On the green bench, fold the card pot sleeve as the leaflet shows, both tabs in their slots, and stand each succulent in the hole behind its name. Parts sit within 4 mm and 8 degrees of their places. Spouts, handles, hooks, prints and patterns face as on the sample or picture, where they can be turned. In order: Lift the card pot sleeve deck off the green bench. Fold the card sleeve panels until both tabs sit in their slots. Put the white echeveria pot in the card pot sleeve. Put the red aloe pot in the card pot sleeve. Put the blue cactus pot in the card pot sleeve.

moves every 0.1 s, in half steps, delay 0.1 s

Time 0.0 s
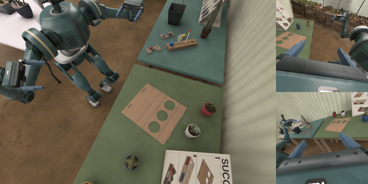C560 R399612334596522519514522403110e327670340 L485606428456528415412505547110e490648518

hold
R500494500 L500494500
R500480500e500480500 L500480500e500482500
R500466500e501466502 L500466500e500464502
R500460500e501460504 L500460500e497458503
R500470500e500468502 L500470500e500468502
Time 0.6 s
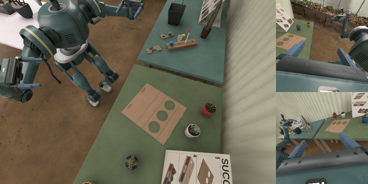C560 R399606334596522518514522403110e327666339 L485601428456528415412505547110e490644518

R500482500e500482500 L500482500e500482500
hold
L500500500
R500500500
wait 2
B504498499
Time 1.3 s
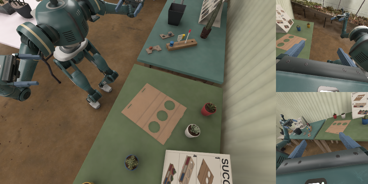C560 R399603334596522518514522403110e327662340 L485598428456528415412505547110e490640518

B513494496
B523488492
B533483489
B543479486
B550475484
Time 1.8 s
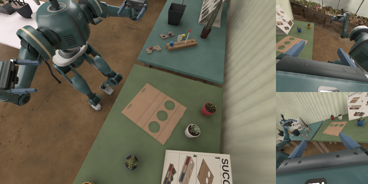C560 R402603323596522516511522403110e329662332 L490598415454528416413505550110e496640507

B555472482
B558470481
B560470480
B559470481
B556471482
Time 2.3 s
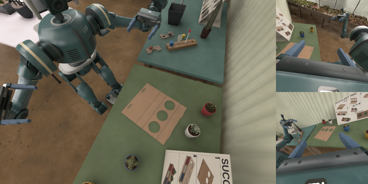C560 R410603292597522509504522403110e337662307 L504598377448528419417505556110e515640470

B551474483
B546477485
B538481487
B529486490
B518491494
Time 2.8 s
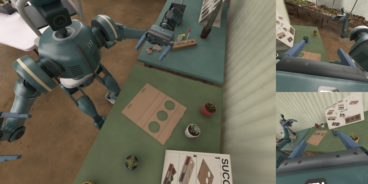C560 R414603266597522504499522403110e343662284 L513598346443528423420505560110e530640436

B508496498
hold
hold
hold
hold
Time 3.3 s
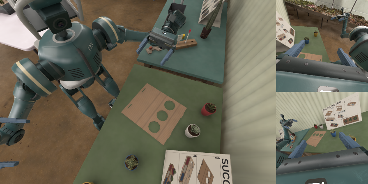C560 R414603263598522503498522402110e344662280 L514598342443528423421505561110e533640430

R510502502513500499460 L505510495506494501460
R518504504526502496460 L511520490512488503460
R525504506534502496460 L513528487516484502460
R527504506536502496460 L516530483518482502460
R529504509538502495460 L519534482520480503460
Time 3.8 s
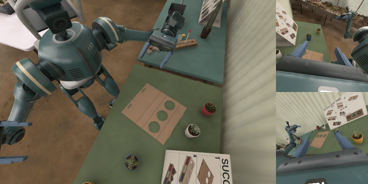C560 R419604264598519506498540409086e344663281 L516602340449534421416499554086e533639432

R527506506538502495460 L518534484522480503460
R527506506540502497468 L516534483522480503468
R527506506540502497500 L516534483522480503500
R529506509538500497500 L518534484520478503500
R527504508538500497500 L518534484520478503500
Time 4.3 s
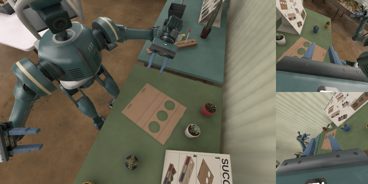C560 R426605265599512510498570429041e343664282 L521612335463548421408487536041e533636433

R527504508538498497500 L518534484519480505500
R527506506540498497500 L518534484521480505500
R529506507540498497500 L518534484522480503500
R529506507539498499500 L518534484520480503500
R527506506539498499500 L518534484520480503500
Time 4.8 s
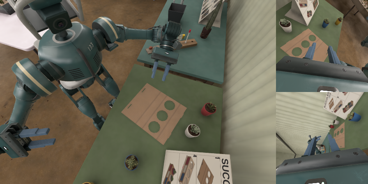C560 R434607268599505514501591458040e343665283 L525621331475562426403479515041e535633431

R527504508539496499500 L518534486522480503500
R527504508537496499500 L516532485522480503500
R527506506537496501500 L518534486520478503500
R527506506539496501500 L518534486520478503500
R527506506539494501500 L516534485520480503500
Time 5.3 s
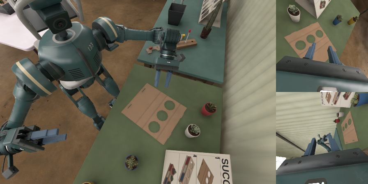C560 R441608270598499518502600493040e342664283 L530630327486575435403475492041e536631425

R527506506537494501500 L515532487520480503500
R527506506539494501500 L515532487522480503500
R527504508539494501500 L515532487522480503500
R527506506539492501500 L515534487520480503500
R527506506537492501500 L515534487520480503500
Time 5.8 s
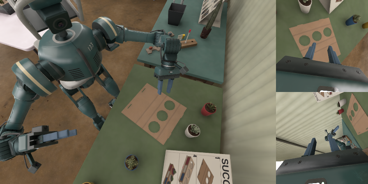C560 R448609272597492523501596529040e342663281 L534639323495586449408476470041e537630416

R527506506538492503500 L515534487522480503500
R527504508538492503500 L515532487520480503500
R527506508536490502500 L513532489519480505500
R529506509536490502500 L513534491519480505500
R527506506538490503500 L513532489522480503500
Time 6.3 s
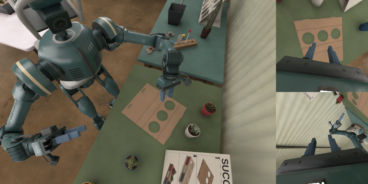C560 R456611274595486527495580560040e344661279 L538648320499594466416481449041e537629407

R527504506538490505500 L513532489522480503500
R527506506536488504500 L513532491520480503500
R527506506536488504500 L512534493520480503500
R527506506538488505500e526512494 L510534492520480503500e494490466
R527506506536488504500e526512494 L508534492520480503500e493484468
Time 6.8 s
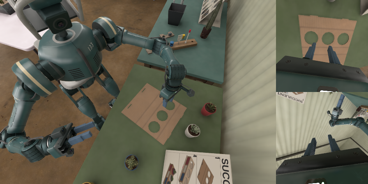C560 R463612275593479530485554583040e349661276 L542657318501599485428490432041e535628397

R525506508534486504500 L507532496520482503500e493486470
R523506507534488506500 L505528497516484502500e493492476
R521504505528490505500 L502522499512488501500e494496480
R514502503516494502500 L502510500506494501500e498494491
L500502500e500496500
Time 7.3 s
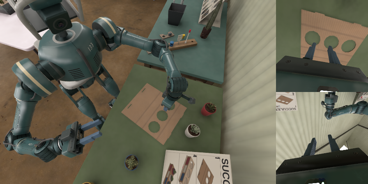C560 R470614277590474533474527593040e355663274 L543665317500600500438500421041e534625390

hold
hold
L503518497
L503538495
L501546494
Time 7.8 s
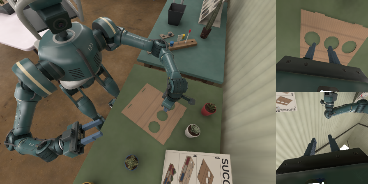C560 R470614277590473533474527593040e356664274 L543667317500600500438500421041e534625389

L501540496
L500534500
L500526500
L500518500
L500514500
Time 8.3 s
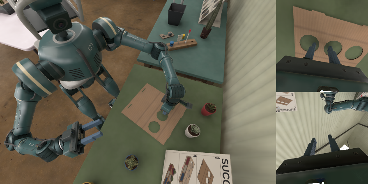C560 R470614277590473533474527593040e356664274 L544676316500600500438500421041e533630390

hold
hold
L500500500500500500477
hold
hold
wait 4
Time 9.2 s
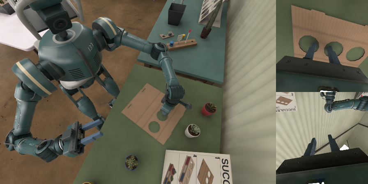C560 R470614277590473533474527593040e356664274 L544678316500600500438500421036e533630390

hold
hold
hold
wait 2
R506502501510494502500 L500488500497500495500
R516504504519490507500 L500476500494500492500
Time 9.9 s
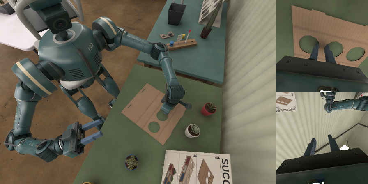C560 R470614277590473534473526593040e356664274 L543678316500600500438500421022e533630390

R523504507527486508500 L500462500491500487500
R525504506531484509500 L500454502488500483500
R525506506533482508500 L497448503484500480500
R525506506533482508500 L495446505481500477500
R527506508533480510500 L493444503481500475500
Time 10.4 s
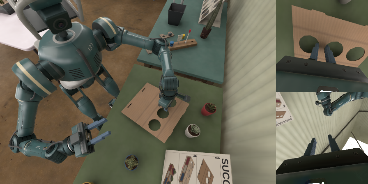C560 R476615279587470539459499591040e361664272 L543666316515598488438500422022e535627395

R527506508533482510500 L491444502481500475500
R527506506533482510500 L489446502481500477500
R527506506533482510500 L489448504481500477500
R527506506533482510500 L486452505481500477500
R527506506533482510500 L486452507481500475500
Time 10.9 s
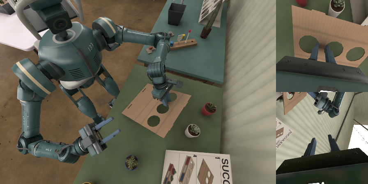C560 R483617281583465544445468578040e370666271 L540652317536589471438500422022e537623402

R527504506533482508500e535514508 L484456508481500475500
R526506504533482508500e535514510 L481460510481500475500
R526506504533482510500e531510507 L479464511483500477500
R528504505533482510500e530508505 L476464515481500477500
R527504506533482510500 L473466518481500477500
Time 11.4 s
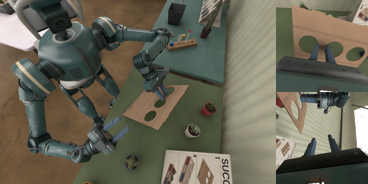C560 R491618282578458546438443554040e379669272 L535640320554572457438500422022e538620408

R525506506531484509500 L473468518483500477500
R521506505527486508500 L477476517486500480500
R518504502521488505500 L480484514487500485500
R512502501514494503500 L487492509492500490500
R504500501506498501500 L495496505
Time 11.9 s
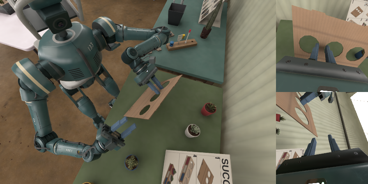C560 R497619283575452545437428529040e386670273 L529634324565554447437499422022e538620411

R500500500
R500500500
hold
hold
R510498502493504496500
R520496503485510492500
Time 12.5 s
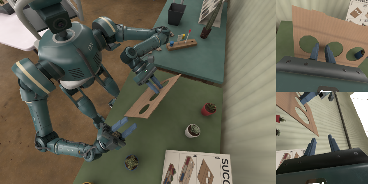C560 R497619283575452545437428528040e386671274 L528633325566553447437500422022e538620411

R532494504478514489500
R538494503475516486500
R544492506475516486500
R544494513480512489500
R540496520489508493500
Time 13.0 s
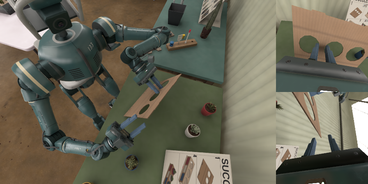C560 R507617285575452545434444550040e395671275 L528633325566553447437500422022e538620411

R531498524
R517498516
R505500505
hold
R500500500500500500460
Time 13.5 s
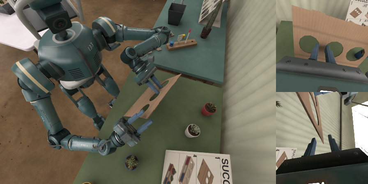C560 R512617289575452545434447553040e402670277 L528633325566553447437500422022e538620411

hold
hold
hold
hold
hold
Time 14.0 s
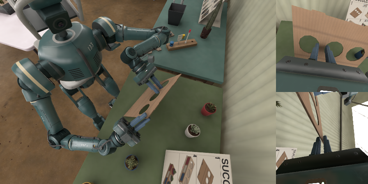C560 R512617289575452545434447553006e402670277 L528633325566553447437500422022e538620411

hold
hold
L500500500
hold
hold
R500502500500500500504 L500500500500498500518
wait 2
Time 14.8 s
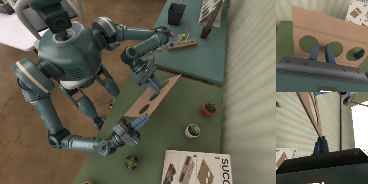C560 R512617289575451545434446552001e402670277 L528634325566553447437500422024e538620411

hold
hold
hold
L494496507500504500500
L481488518501508502500
L477484527501516506500
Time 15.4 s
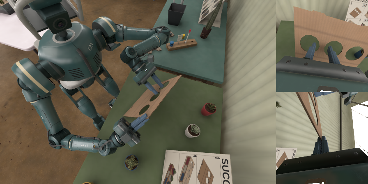C560 R512617289575452545434446553002e402671277 L527633325565554446436500423040e538620411

L481490528502526511500
L489498528503532513500
L493502529503536515500
L497504528503536515500
L499508529503536515500
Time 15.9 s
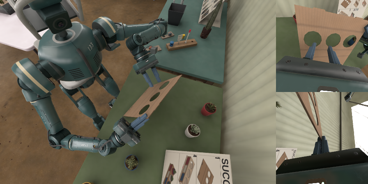C560 R512617289575452545434446553002e402671277 L524631333543561433419493442040e537619429

L504510528501536515500
L504510526501536515500
L504512526503536515500
L506512528503536515500
L506512528503536513500
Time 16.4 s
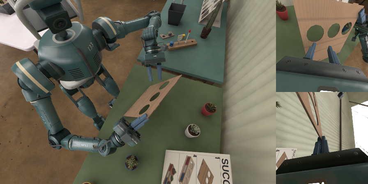C560 R512617289575452545434446553002e402671277 L525634340511565425406481470040e529620451

L506512526501536513500
L506512526501536515500
L508512529503536515500
L506510528503536515500
L506510528501538515500
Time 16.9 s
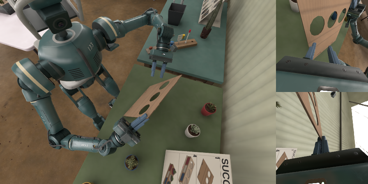C560 R512617289575452545434446553002e402671277 L527637348479566428405469500040e524620458

L506510528501538515500
L507512530501536513500
L507510530501536513500
L509510533503536515500
L509510533503536515500
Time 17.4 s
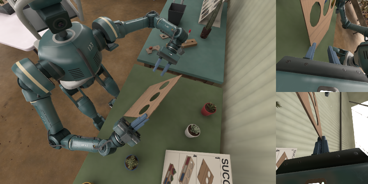C560 R512617289575452545434446553002e402671277 L529639356448561441415457530040e526622455

L506508534503534513500
L507506532501532513500e515506471
L506506528502528511500e512502476
L504504519503520507500
L502502511501510502500
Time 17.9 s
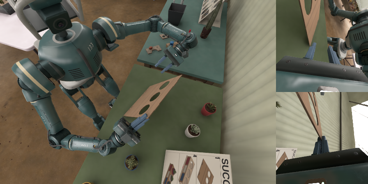C560 R512617289575452545434446553002e402671277 L531641364427555459432447551040e530625448

hold
L500500500500500500500
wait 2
L511510488
L525522473
L530532452
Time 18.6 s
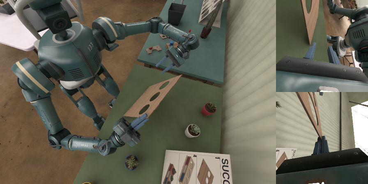C560 R512617289575452545434447553002e402671277 L533643363425554462434447553040e531626445

L525536436
L506528433
L488516440
L482506455
L483502469
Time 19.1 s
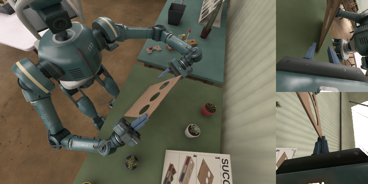C560 R512617289575452545434446553002e402671277 L535650348425554462434447553040e535630431

L489500485
L495500495
hold
L500500500500500500460
hold
hold
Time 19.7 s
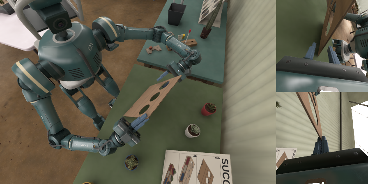C560 R512617289575452545434446553002e402671277 L533650345425554462434447553038e535631429

hold
hold
hold
hold
hold
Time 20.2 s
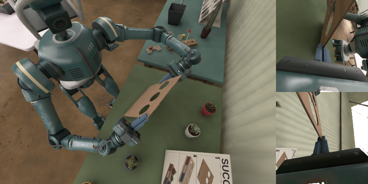C560 R512617289575451545434447553002e402671277 L533650345425554462434447553003e535631429

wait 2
R496496501495502495500 L500500500500500500504
R492494506489502487500 L500500500499500498500
R487490509482500479500 L500500500497500495500
R485488513478500472500e521512524 L502500500495500495500
R482488514476500470500e524512522 L502500500497500495500
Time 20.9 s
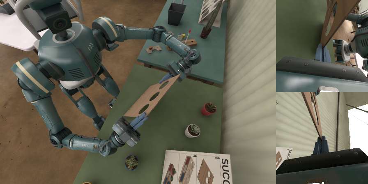C560 R510616290571449548430456556002e403672278 L533650345426555461433449554002e535631429

R480490516476500470500e523508518 L502500500497500495500
R480490516476500470500e520502513 L502500499495500495500
R479490518474500469500e520498511 L502500499495500495500
R480492516474500469500 L502500499495500495500
R480496516474500469500 L500502500497500497500
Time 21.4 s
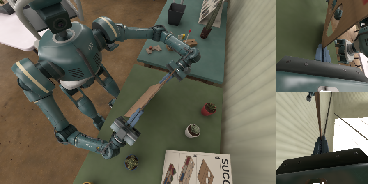C560 R505613294556443560422489562002e409673283 L533649345429557459431454556002e535630431

R480496516474500469500 L500502500497500497500
R479498518474500469500 L502502500497500497500
R479500518473500467500 L502502499495500495500
R480500516473500467500 L502502499495500495500
R482502514474500469500 L503502497497498497500
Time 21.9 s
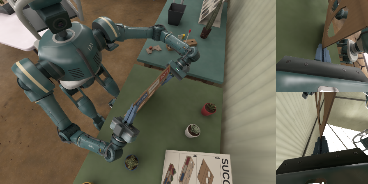C560 R500612298540445573425525561002e413672284 L534649345432559457429460558002e535630432

R482504514474498469500 L505504495497498497500
R485508513474498469500 L508504494495498495500
R487510511475500467500 L510506494495498495500
R487514511474500469500 L510508494495500495500
R489516510474500469500 L510510492495500497500
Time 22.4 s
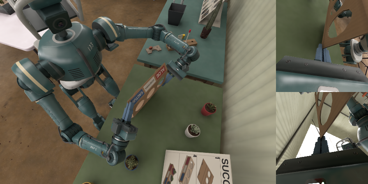C560 R495614302526453584436557551002e417668283 L535650344435561455427466559002e535630433

R490518508474498469500e518486500 L513510491495498495500
R492520508474498469500 L513510491495498495500
R492522508474500469500 L513512491495498497500
R492526506474500469500 L513514489495498497500
R493528504474498469500 L513516489495498497500
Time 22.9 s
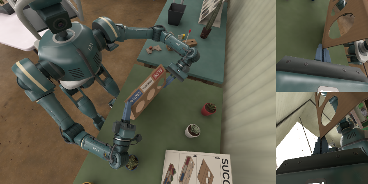C560 R493618304515468593456582536002e421664282 L537652342438562452426471560002e535631431

R495530505474498469500 L513516489495498497500
R495530505474498469500 L511516490495500497500
R495534505474498469500 L511518490495500495500
R495534505474498469500 L511518490495498495500
R495536503474498469500e491488486 L511518490495498495500
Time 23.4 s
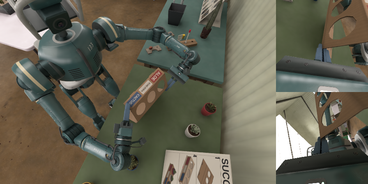C560 R491626305509486599480597515002e423661280 L540657339441563450424477561003e535633430

R497538503474498469500e486486480 L511518490495500497500
R497540503474498469500e482486479 L511520490495500497500
R497540503474498469500e483492486 L508520492495500495500
R495540503474498469500e486498490 L508520494495498495500
R497542503474498469500e485500492 L508520494497498495500
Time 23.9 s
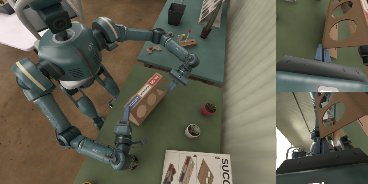C560 R490636306507506600508600494002e420658276 L543662337444563447423484562003e535634429

R497542503474498469500e479496485 L506520493497500497500
R498542501474498469500e477496484 L505518495497500495500
R498540501474498469500 L503518495497500495500
R497540503474498469500 L503518497497500495500
R498540501474498469500 L503518497497500495500
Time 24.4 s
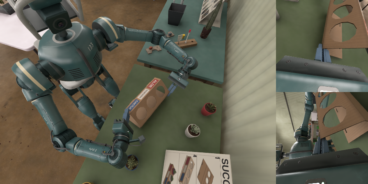C560 R490647307512525596534590472002e415658273 L545667336447564444422490562003e534636429

R498538501474498469500 L503514497497500495500
R500538502474498469500 L502514499497500495500
R500536502474498469500 L502512499497500495500
R500534502474498469500 L500512498497500495500
R498530500476500470500 L498510500497500495500
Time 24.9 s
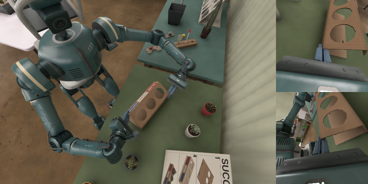C560 R489657307521541589557569455002e409662272 L545671335450564442422497563002e533638431

R500528500476498470500 L498510500
R502526499474498469500 L498508500500500498500
R502524499476500470500 L500510500
R505522497476500470500
R505518495476500470500 L498510500504500501500
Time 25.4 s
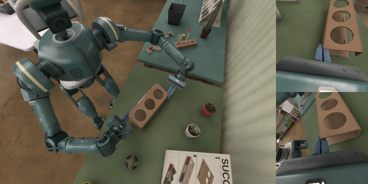C560 R489664307533553578572539442002e402665272 L545672335452563439422501563002e533639432

R507518496477500468500e475520509
R505516495476500470500
R505512497480500473500
R505510497485498478500
R504508499491498486500
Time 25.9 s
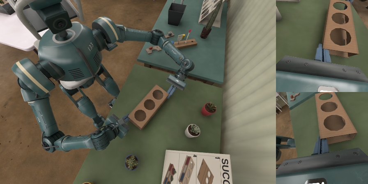C560 R490668306548558566578507437002e396669273 L545672335452563439422501563002e533639432

hold
hold
hold
R500506500504500501500
R500510502505500503500 L498508500
R500514502507500506500
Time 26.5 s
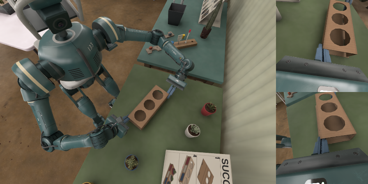C560 R490669306551558564578501437002e395669273 L545672335452563439422501563002e533639432

R500514502
R500514502
R500512500504498501500
L498506500
hold
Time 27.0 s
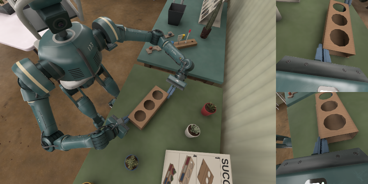C560 R490671306549558565578504438002e395670274 L545672335452563439422501563002e533639432

R500512500502500500500
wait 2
R500508500500500498500
R502506500499500496500
R502504500497500493500
R502506500496498493500
R502506500496498493500
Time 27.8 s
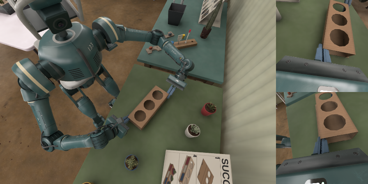C560 R490671306551558564578501437002e394670274 L545672335452563439422501563002e533639432

R502506500496500493500
R502508500499500496500
R500512500502498500500
R500514502
R500518502
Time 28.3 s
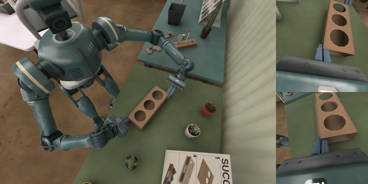C560 R490671306552558563578498438002e393670274 L545672335452563439422501563002e533639432

R500518502
L500508500
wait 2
R500510500
R500502500 L500508500504500501518
R500500500 L500506500
hold
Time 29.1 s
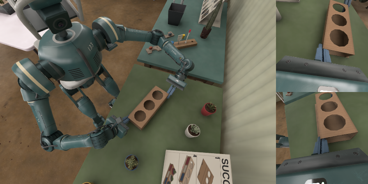C560 R490671306552558563578498438002e393670274 L545672335452563439422501563004e533639432

hold
hold
R500496500 L506500508
R500492500 L514500518
R500492500 L522502528
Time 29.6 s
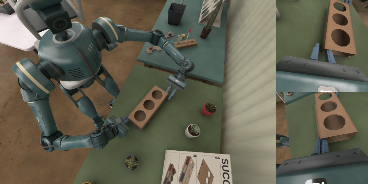C560 R490671306552557564578498438002e393670274 L546673336452564440422500563020e533639432

R500496500502502500500 L524502530
L516500520
hold
hold
hold
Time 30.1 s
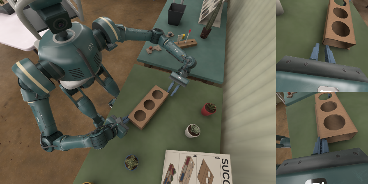C560 R490670306552557564578499437002e394670274 L550673341452564440422500563020e533638434

R500508500
R500514500500500500518
hold
R500506500
hold
hold
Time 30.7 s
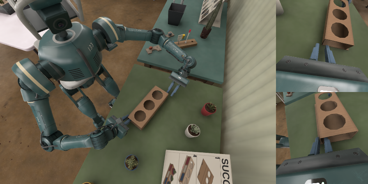C560 R490672306552557564578499437019e393670274 L550673341452564440422500563020e533638434

hold
R486500482 L505484505
R471494464 L511468507500498500540
R467468459 L515452487504490499540
R470442462 L517444463507480497540e513470480
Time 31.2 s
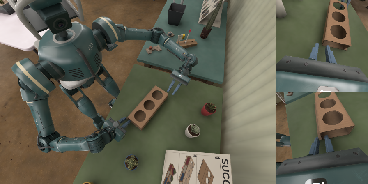C560 R487671301552557564578499437020e390670273 L551668342453564440421500562028e533637435

R479434475e502476482 L520446443509472498540
R488444489 L524456436511468498540
R497466497 L524464432511466498534
L524464432511464496500
L522466431511466496500
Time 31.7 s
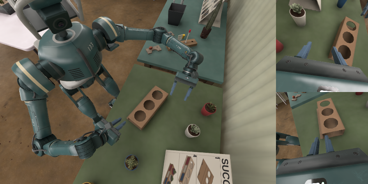C560 R483658296552557563578499437020e390664269 L557656326471571435408497538073e536630426

L525468428511466498500
L525472428511464498500
L525472430511464496500
L525474430511464496500
L523478429511466498500
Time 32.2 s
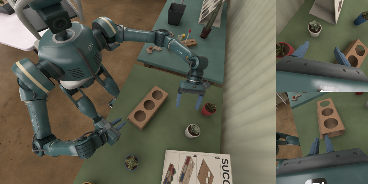C560 R483658296552557564578499437020e390664269 L564648307493578437400497507085e538623409

L523480427511466496500
L523486429511466496500
L517498444509472498500
L511508462506480499500
L507508479502488499500
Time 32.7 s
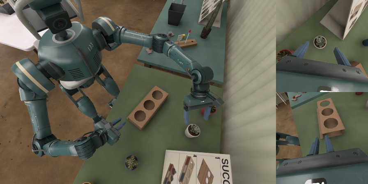C560 R483658296552557564578499437020e390664269 L569645290511583446402499479085e533614387

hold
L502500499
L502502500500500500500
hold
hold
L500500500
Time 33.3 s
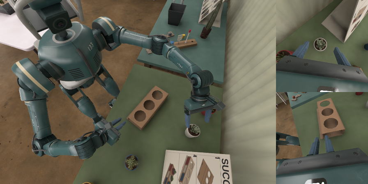C560 R483658296552557564578499437020e390664269 L570646288514583447403500475085e532614383

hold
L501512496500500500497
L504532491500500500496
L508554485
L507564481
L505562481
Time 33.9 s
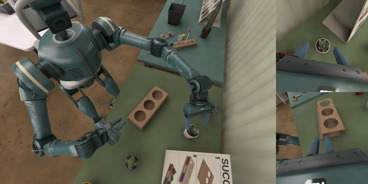C560 R483658296552557564578499437020e390664269 L571654286513584447403500475081e531617382

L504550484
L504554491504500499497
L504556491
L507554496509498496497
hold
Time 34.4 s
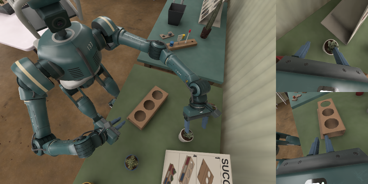C560 R482658297552557563578499437020e390664269 L571656283511582444403497476075e529619379

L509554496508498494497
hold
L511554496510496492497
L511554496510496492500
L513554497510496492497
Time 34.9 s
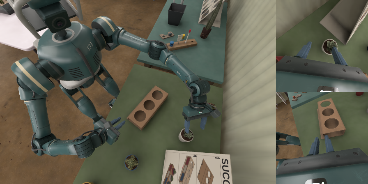C560 R482658297552557563578499437020e390664269 L570656283510582443403496477070e529620379

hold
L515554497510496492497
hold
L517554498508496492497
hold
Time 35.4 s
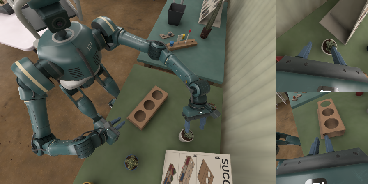C560 R482658297552557563578499437020e390664269 L570656283510582443403496477062e529619378

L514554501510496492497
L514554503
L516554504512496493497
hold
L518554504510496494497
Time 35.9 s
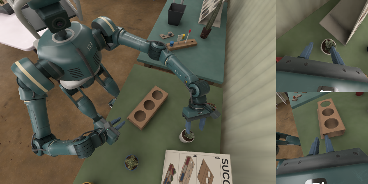C560 R482658297552557563578499437020e390664269 L570656282510582443403496477058e529620378

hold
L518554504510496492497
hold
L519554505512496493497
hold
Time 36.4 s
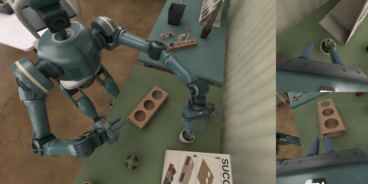C560 R482657297552557563578499437020e390664269 L569656282510581443403496477052e529620378

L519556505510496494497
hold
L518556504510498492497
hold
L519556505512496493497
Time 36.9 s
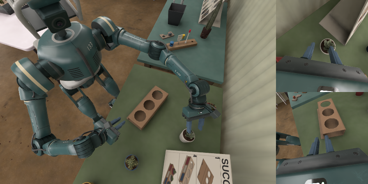C560 R482657297552557563578499437020e390664269 L569656282510581443403496477048e529620378

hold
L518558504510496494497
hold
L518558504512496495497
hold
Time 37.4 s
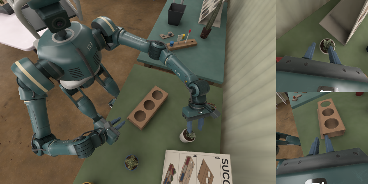C560 R482657297552557563578499437020e390664269 L570655282511581443403496477042e529620379

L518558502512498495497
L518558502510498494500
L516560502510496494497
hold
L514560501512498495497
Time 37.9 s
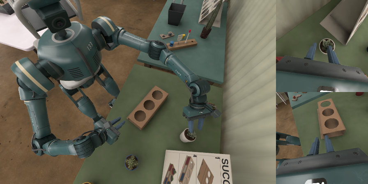C560 R482657297552557563578498437020e390664269 L570655283511581443403496476037e529619378

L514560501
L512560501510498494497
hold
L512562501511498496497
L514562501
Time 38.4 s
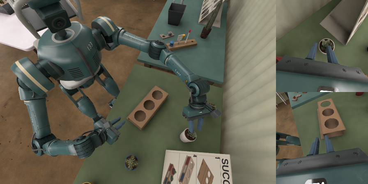C560 R482657297552557563578499437020e390664269 L570655283512581443403497476030e529619379

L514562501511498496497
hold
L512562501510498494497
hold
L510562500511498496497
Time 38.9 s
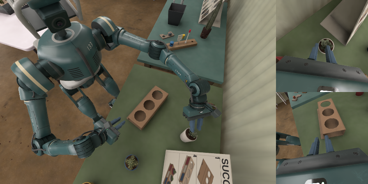C560 R482657297552557563578498437020e390664269 L571655283512581443403497476025e529619379

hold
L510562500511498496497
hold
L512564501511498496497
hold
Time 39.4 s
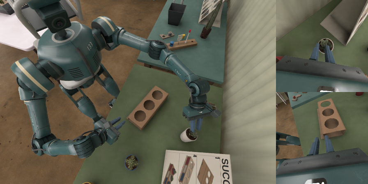C560 R482657297552557563578498437020e390664269 L570655283512581443403498476017e529619379

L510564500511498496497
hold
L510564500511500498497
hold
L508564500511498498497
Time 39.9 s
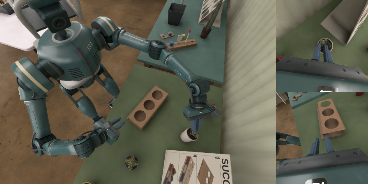C560 R482657297552557563578498437020e390664269 L571655283512581443403498476012e529619379

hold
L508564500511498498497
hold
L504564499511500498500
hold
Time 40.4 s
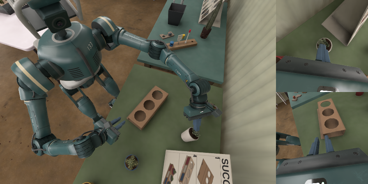C560 R482657297552557563578499437020e390664269 L572655283514581443403499475000e529619379

hold
L495550495
L489538493
L481528491
L479520493
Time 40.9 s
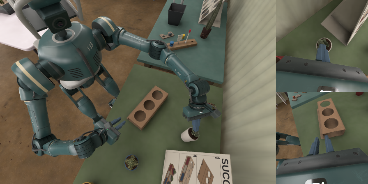C560 R482658297552557563578499437020e390664269 L570655283514582444403499475000e530619379

L479518493
L479514493
L479512495
L482510496
L488500497
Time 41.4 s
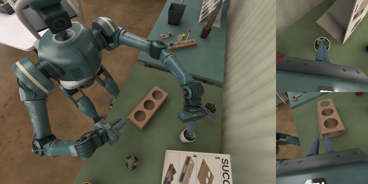C560 R483658296552557564578499437020e390664269 L564655281513583446403500476000e530618379

L492492498
L494480499500496500500
L496474501500492500540
L497474503502490500540
L497474503502492500540
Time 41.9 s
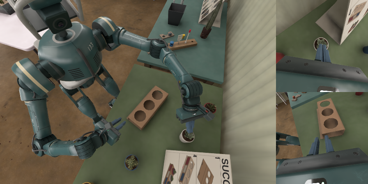C560 R483658296552557564578499437020e390664269 L562651281515584447404500472005e530616380

L495474503500492500540
L495478505500492500540
L497486503500494500540
L498496500500498500540
L500502500500500498539
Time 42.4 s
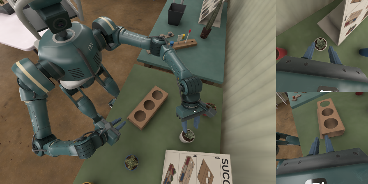C560 R483658296552557564578499437020e390664269 L561646281518584449406499466050e530613380

hold
L500502500500500500500
hold
hold
L504522493500500500497
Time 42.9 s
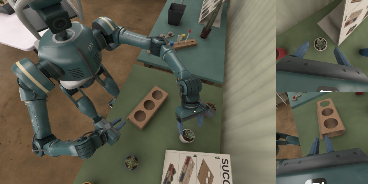C560 R483658296552557564578499437020e390664269 L561646281519584449406500466085e530613380

L510544486
L510562482
L509564481500500500497
L506556483
L505540487
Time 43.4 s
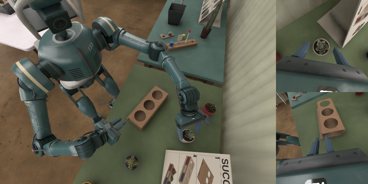C560 R483658296552557564578499437020e390664269 L563659278518584449406500466079e528618376

L501520494
L500508500
hold
L502500500500500500497
L500500500500500500496
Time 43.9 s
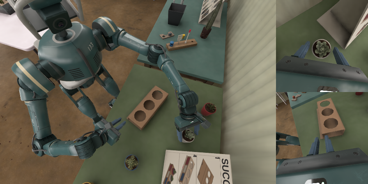C560 R483658296552557564578499437020e390664269 L563663276519584449406500466077e527621374

L500500500500500500497
hold
L500500500500500500497
L500500500
L500500500500500500497
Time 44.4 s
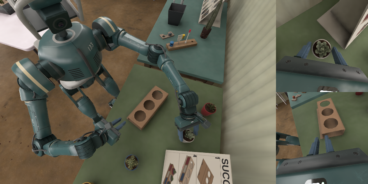C560 R483658296552557564578499437020e390664269 L563663276519584449406500466070e527621374

hold
L500500500500500500497
hold
L500500500500500500497
hold
L500500500500500500497
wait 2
L492482506
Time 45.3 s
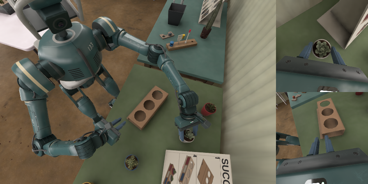C560 R483658296552557564578499437020e390664269 L564663276519584449406500466061e527621374

L484462517
L465448537500496500500
L446448553500494500500
L433454564500492500500
L430462570500490500500
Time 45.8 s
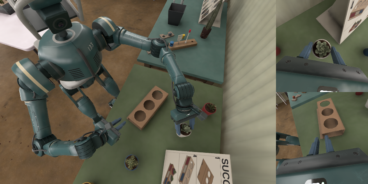C560 R483658296552557564578499437020e390664269 L556653283520584449407500464061e532617384

L428472571502490500500
L426476571502492500500
L424480570500492500500
L426484571500490500500
L425488573500490500500
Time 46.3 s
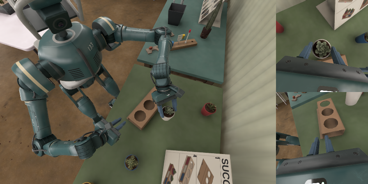C560 R483658296552557564578499437020e390664269 L537645302524584451410500456061e537613401

L426492571500492500500
L439502557501494502500
L458510539501494502500e500492516
L476510521e500496508
L490504508e500498502
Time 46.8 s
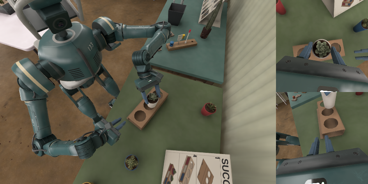C560 R483658296552557564578499437020e390664269 L520645318527584453413500450061e538611410

hold
hold
hold
L496514499
L494532499
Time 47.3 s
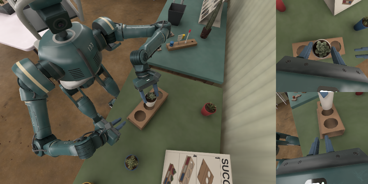C560 R483658296552557564578499437020e390664269 L519645319527584453414500450061e538611410

L496546499
L500550500
L502548500
L500544498
L500534500
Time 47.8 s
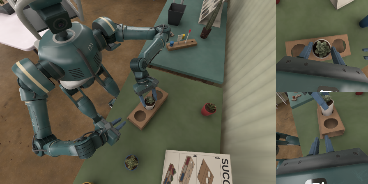C560 R483658296552557564578499437020e390664269 L518657319527584453414500450061e538617411

L500526500
L500514500
hold
hold
L500502500500500500515
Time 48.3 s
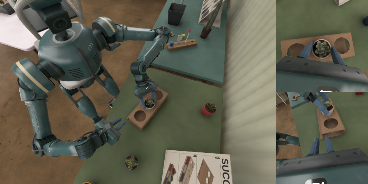C560 R483658296552557564578499437020e390664269 L518662319527584453414500450061e538620411

hold
hold
hold
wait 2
L497478505
L495452511500500500508
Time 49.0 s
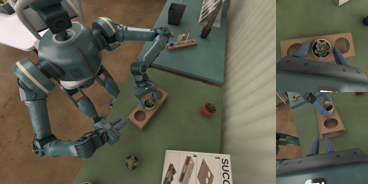C560 R483658296552557564578499437020e390664269 L518662319527584453414500450076e538620411

L509430514500498500500
L530424511502494500500
L563436503502490500500e499466514
L590456495500486500500
L607474492500484502500
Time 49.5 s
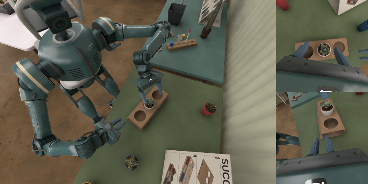C560 R483658296552557564578499437020e390664269 L524646321529584455416500446084e538612414

L609482491500484502500
L609486491502484500500
L609490491502484500500
L611494491500482500500
L607500491500484500500
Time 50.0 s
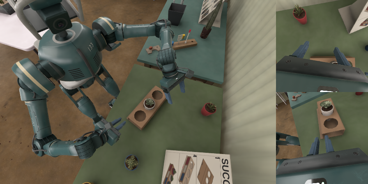C560 R483658296552557564578499437020e390664269 L553641319534585460425500434084e538611413

L608502489500484500500
L608504489500484500500
L610510489500484500500
L603516490500484500500
L584520493500486500500
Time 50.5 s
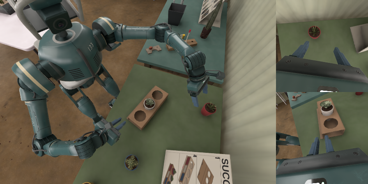C560 R483658296552557564578499437020e390664269 L583642316539586466435499424084e537611404

L556522497500490498500
L531516499500494498500
L513510499
hold
L500500498
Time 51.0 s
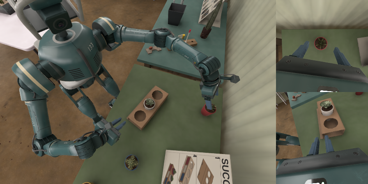C560 R483658296552557564578499437020e390664269 L596646316542586470441500419084e535612395

hold
hold
L507522496500500500497
L514546491
L517564488500500500497
L517564488
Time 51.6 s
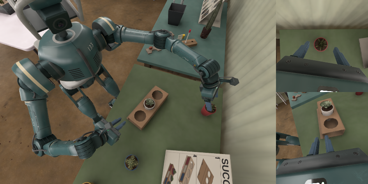C560 R483658296552557564578499437020e390664269 L598651315542586470441500419081e535614393

L515556489
L510542492
L503522497
L500506500
hold
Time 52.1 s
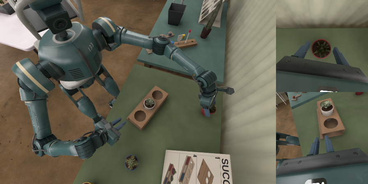C560 R483658296552557564578499437020e390664269 L601663312542586470441500419079e534620389

L500498500500500500497
L500498500500500500496
hold
L500500500500500500497
hold
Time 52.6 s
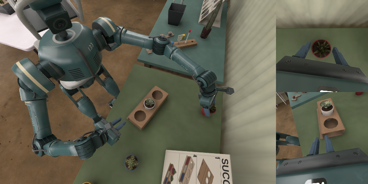C560 R483658296552557564578499437020e390664269 L601663312542586470441500419075e534620389

L500500500500500500497
hold
L500500500500500500497
hold
L500500500500500500497
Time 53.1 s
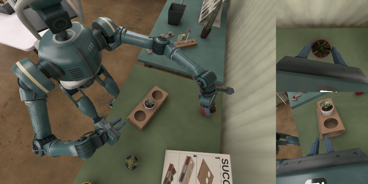C560 R483658296552557564578499437020e390664269 L601663312542586470441500419066e534620389

hold
L500500500500500500497
hold
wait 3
L491482504
L477464509
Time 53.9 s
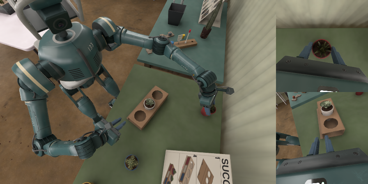C560 R483658296552557564578499437020e390664269 L601663313542586470441500419061e534620389

L454450520500508500500
L430452527500516500500
L416458532500522500500e513484585
L408466532500524500500e510486580
L402474532502526500500e504492571
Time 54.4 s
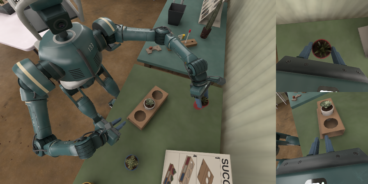C560 R483658296552557564578499437020e390665268 L584651319538585465432500427061e537616405

L402476532500526500500e500496568
L401484534502526500500e497498563
L402480532500526502500
L399488534501526502500
L398490533502528500500
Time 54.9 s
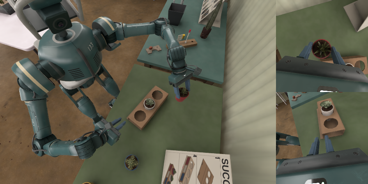C560 R483658296552557564578499437020e390664269 L558645327529585457417500444061e538614423

L400492532500526500500
L403496528500526502500
L421504522501522502500
L443510513502516500500
L468510505
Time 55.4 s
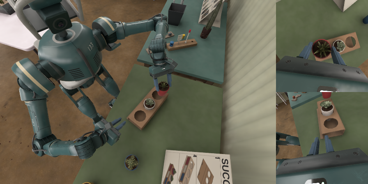C560 R483658296552557564578499437020e390664269 L534644335519586452407500463061e536614433

L485504501500504502500
hold
hold
hold
L495514497
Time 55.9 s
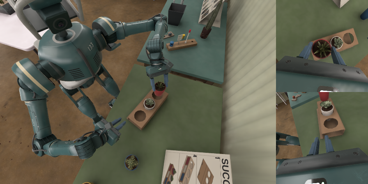C560 R483658296552557564578499437020e390664269 L531645335517586451406500466061e536615433

L491530496
L493544496
L499550498
L500550500e499508506
L500544500e498508508
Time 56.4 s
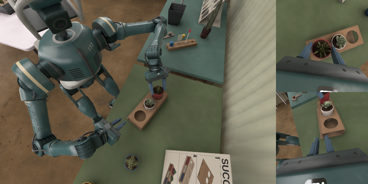C560 R483658296552557564578499437020e390664269 L530655334517586451406499466061e536618433

L500534500
L500526500
L500514500
L500506500500500498500
hold
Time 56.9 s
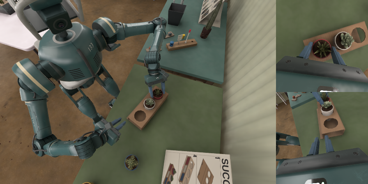C560 R483658296552557564578499437020e390665268 L530662335517586451406499466061e535620434

hold
L500498500
L502496500
L504494501
L505496503
L503502503
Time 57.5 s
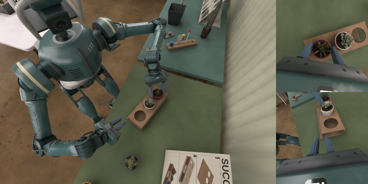C560 R483658296552557564578499437020e390665268 L530661335518586451406500466061e535620434

L502506500
hold
L500502500
hold
hold
L500502500500500500515
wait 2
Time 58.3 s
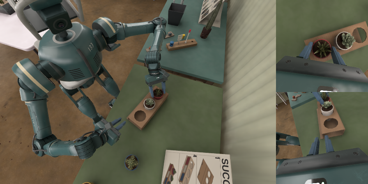C560 R483658296552557564578499437020e390665268 L531662335518586451406500466062e535620435

hold
hold
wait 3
R503492478497506503540 L499484504
R506482456494512509540 L496466509
R509474434490518514540 L494444515
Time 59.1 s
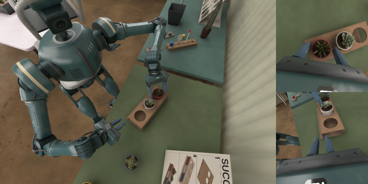C560 R483657295552558562577499436023e390664268 L531661335518586451406500466076e535620435

R513468421488520518540 L493430519
R515464413485522519540 L491422522
R513464413485524519534 L491422522
R513466411486524517500 L492436517
R513468409485524519500 L495452511
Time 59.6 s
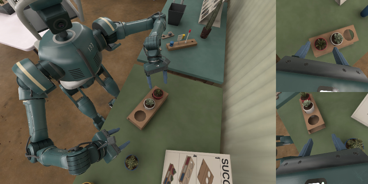C560 R486649274552572545564503423068e396650261 L529643340518586451406500466076e534614438

R515472411485524519500 L499476506
R516478415486524517500
R515496436489518514500
R514512458491514510500
R509514480495508505500
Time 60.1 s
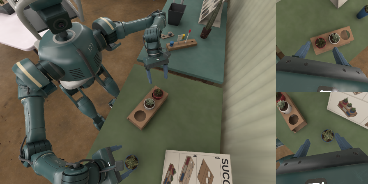C560 R490643252547585525546501411084e404636257 L528637342518586451406500466076e534612438

R506506491
R502502499
hold
hold
hold
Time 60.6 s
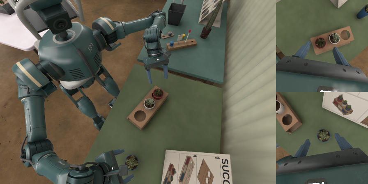C560 R491645249546586522543500410084e405635258 L528637342518586451406500466076e534612438

R508522502500500502497
R516544504500500502496
R519562507500500500500
R517568506
R515558506
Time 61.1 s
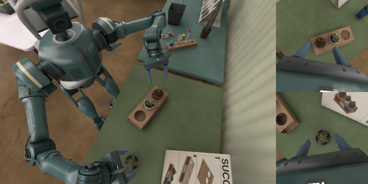C560 R494655250545587522543500410080e405639259 L528637342518586451406500466076e534612438

R511540505
R505522503
hold
hold
R500498500500500500497
R500500500500500500496
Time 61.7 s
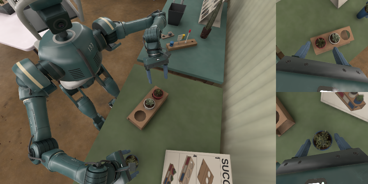C560 R496662251545587522543500410080e405643260 L528637342518586451406500466076e534612438

R500500500
R500500500500500500497
hold
R500500500500500500497
hold
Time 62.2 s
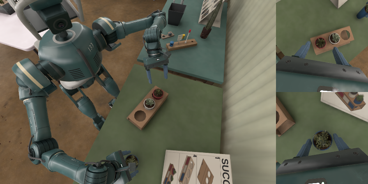C560 R496662251545587522543500410073e405643260 L528637342518586451406500466076e534612438

R500500500500500500497
hold
R500500500500500500497
hold
R500500500500500500497
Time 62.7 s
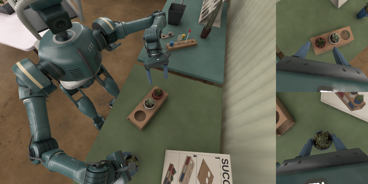C560 R496662251545587522543500410064e405643260 L528637342518586451406500466076e534612438

hold
R500500500500500500497
hold
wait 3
R500482508e505500503
R501462521500502500500
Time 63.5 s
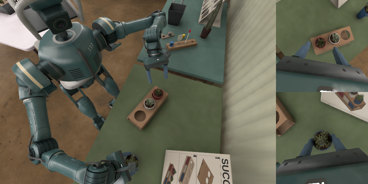C560 R496662251545587522543500410061e405643260 L528637342518586451406500466076e534612438

R506450545500510500500
R509448566500518500500
R510454578500524500500
R513462585500526500500
R514470590500528500500
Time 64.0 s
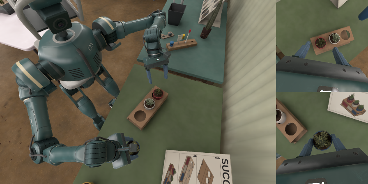C560 R498650266548587514529500404061e408642261 L528637342518586451406500466076e534612438

R515474594502528500500
R515478594502528500500
R517482592500526500500e553500527
R517488594500526500500e554488525
R518494591502526500500e549474520
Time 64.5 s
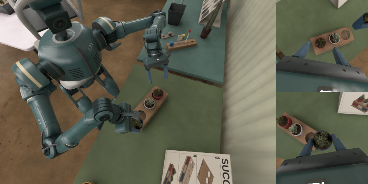C560 R502644291550587502505500400061e418641265 L528637342518586451406500466076e534612438

R516500570502522500500e539478517
R514508546500516500500e529482515
R509508525500508500500e510486502
R504504509e501484496
hold
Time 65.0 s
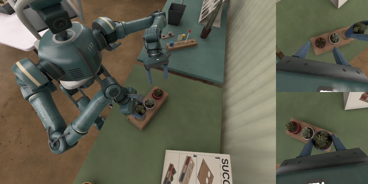C560 R506644305550586494490500401061e427636269 L528637342518586451406500466076e534612438

R500500500502500500500
hold
hold
R502516499
R504532499
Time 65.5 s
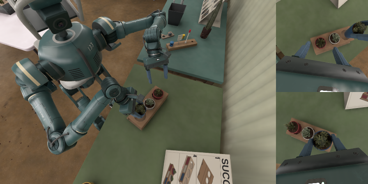C560 R506645305550587495490500401061e427635268 L528637342518586451406500466076e534612438

R502544499
R500548498
R500548498
R500544500
R500534502
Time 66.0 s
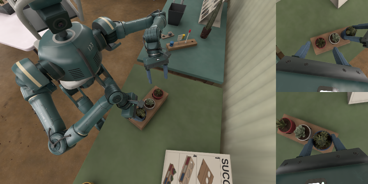C560 R506657305550587495490500401061e424641268 L528637342518586451406500466076e534612438

R500524500
R500514500
R500506500
hold
hold
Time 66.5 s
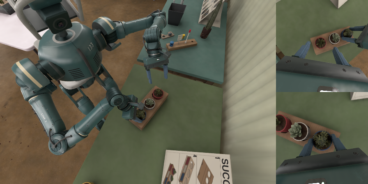C560 R506662305550587495490500401061e422644268 L528637342518586451406500466076e534612438

R500500500498500500515
hold
hold
hold
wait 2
R494480501
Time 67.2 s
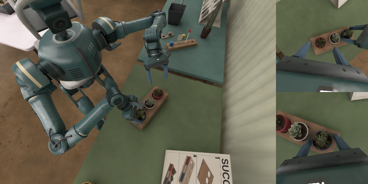C560 R506662305550587495490500401076e422644268 L528637342518586451406500466076e534612438

R487458501
R483432502
R479418501
R479406503e513440491
R481408504e502416482
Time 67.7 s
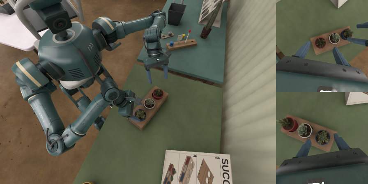C560 R503648305550586494490500401076e424637267 L528637342518586451406500466076e534612438

R485426503e496416483
R490446500502502500500e496442491
R496470501e500474498
R498486500e502496500
R500498500e500500500
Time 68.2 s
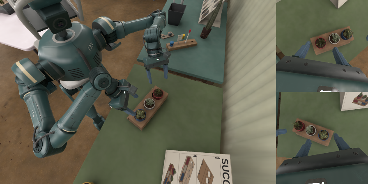C560 R499631305550587495489500401076e424621264 L528637342518586451406500466076e534612438

hold
hold
hold
hold
hold
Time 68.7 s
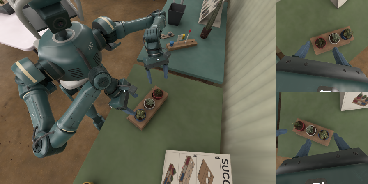C560 R499631305550587495489500401076e424621264 L528637342518586451406500466076e534612438

hold
hold
hold
hold
hold
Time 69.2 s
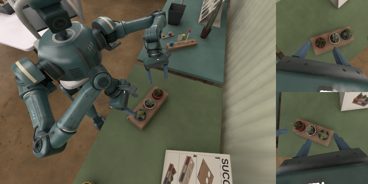C560 R499631305550587495489500401076e424621264 L528637342518586451406500466076e534612438

hold
hold
hold
hold
hold
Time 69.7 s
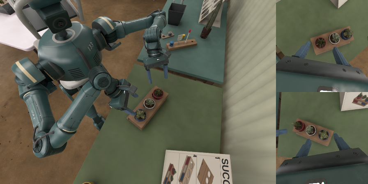C560 R499631305550587495489500401076e424621264 L528637342518586451406500466076e534612438

done
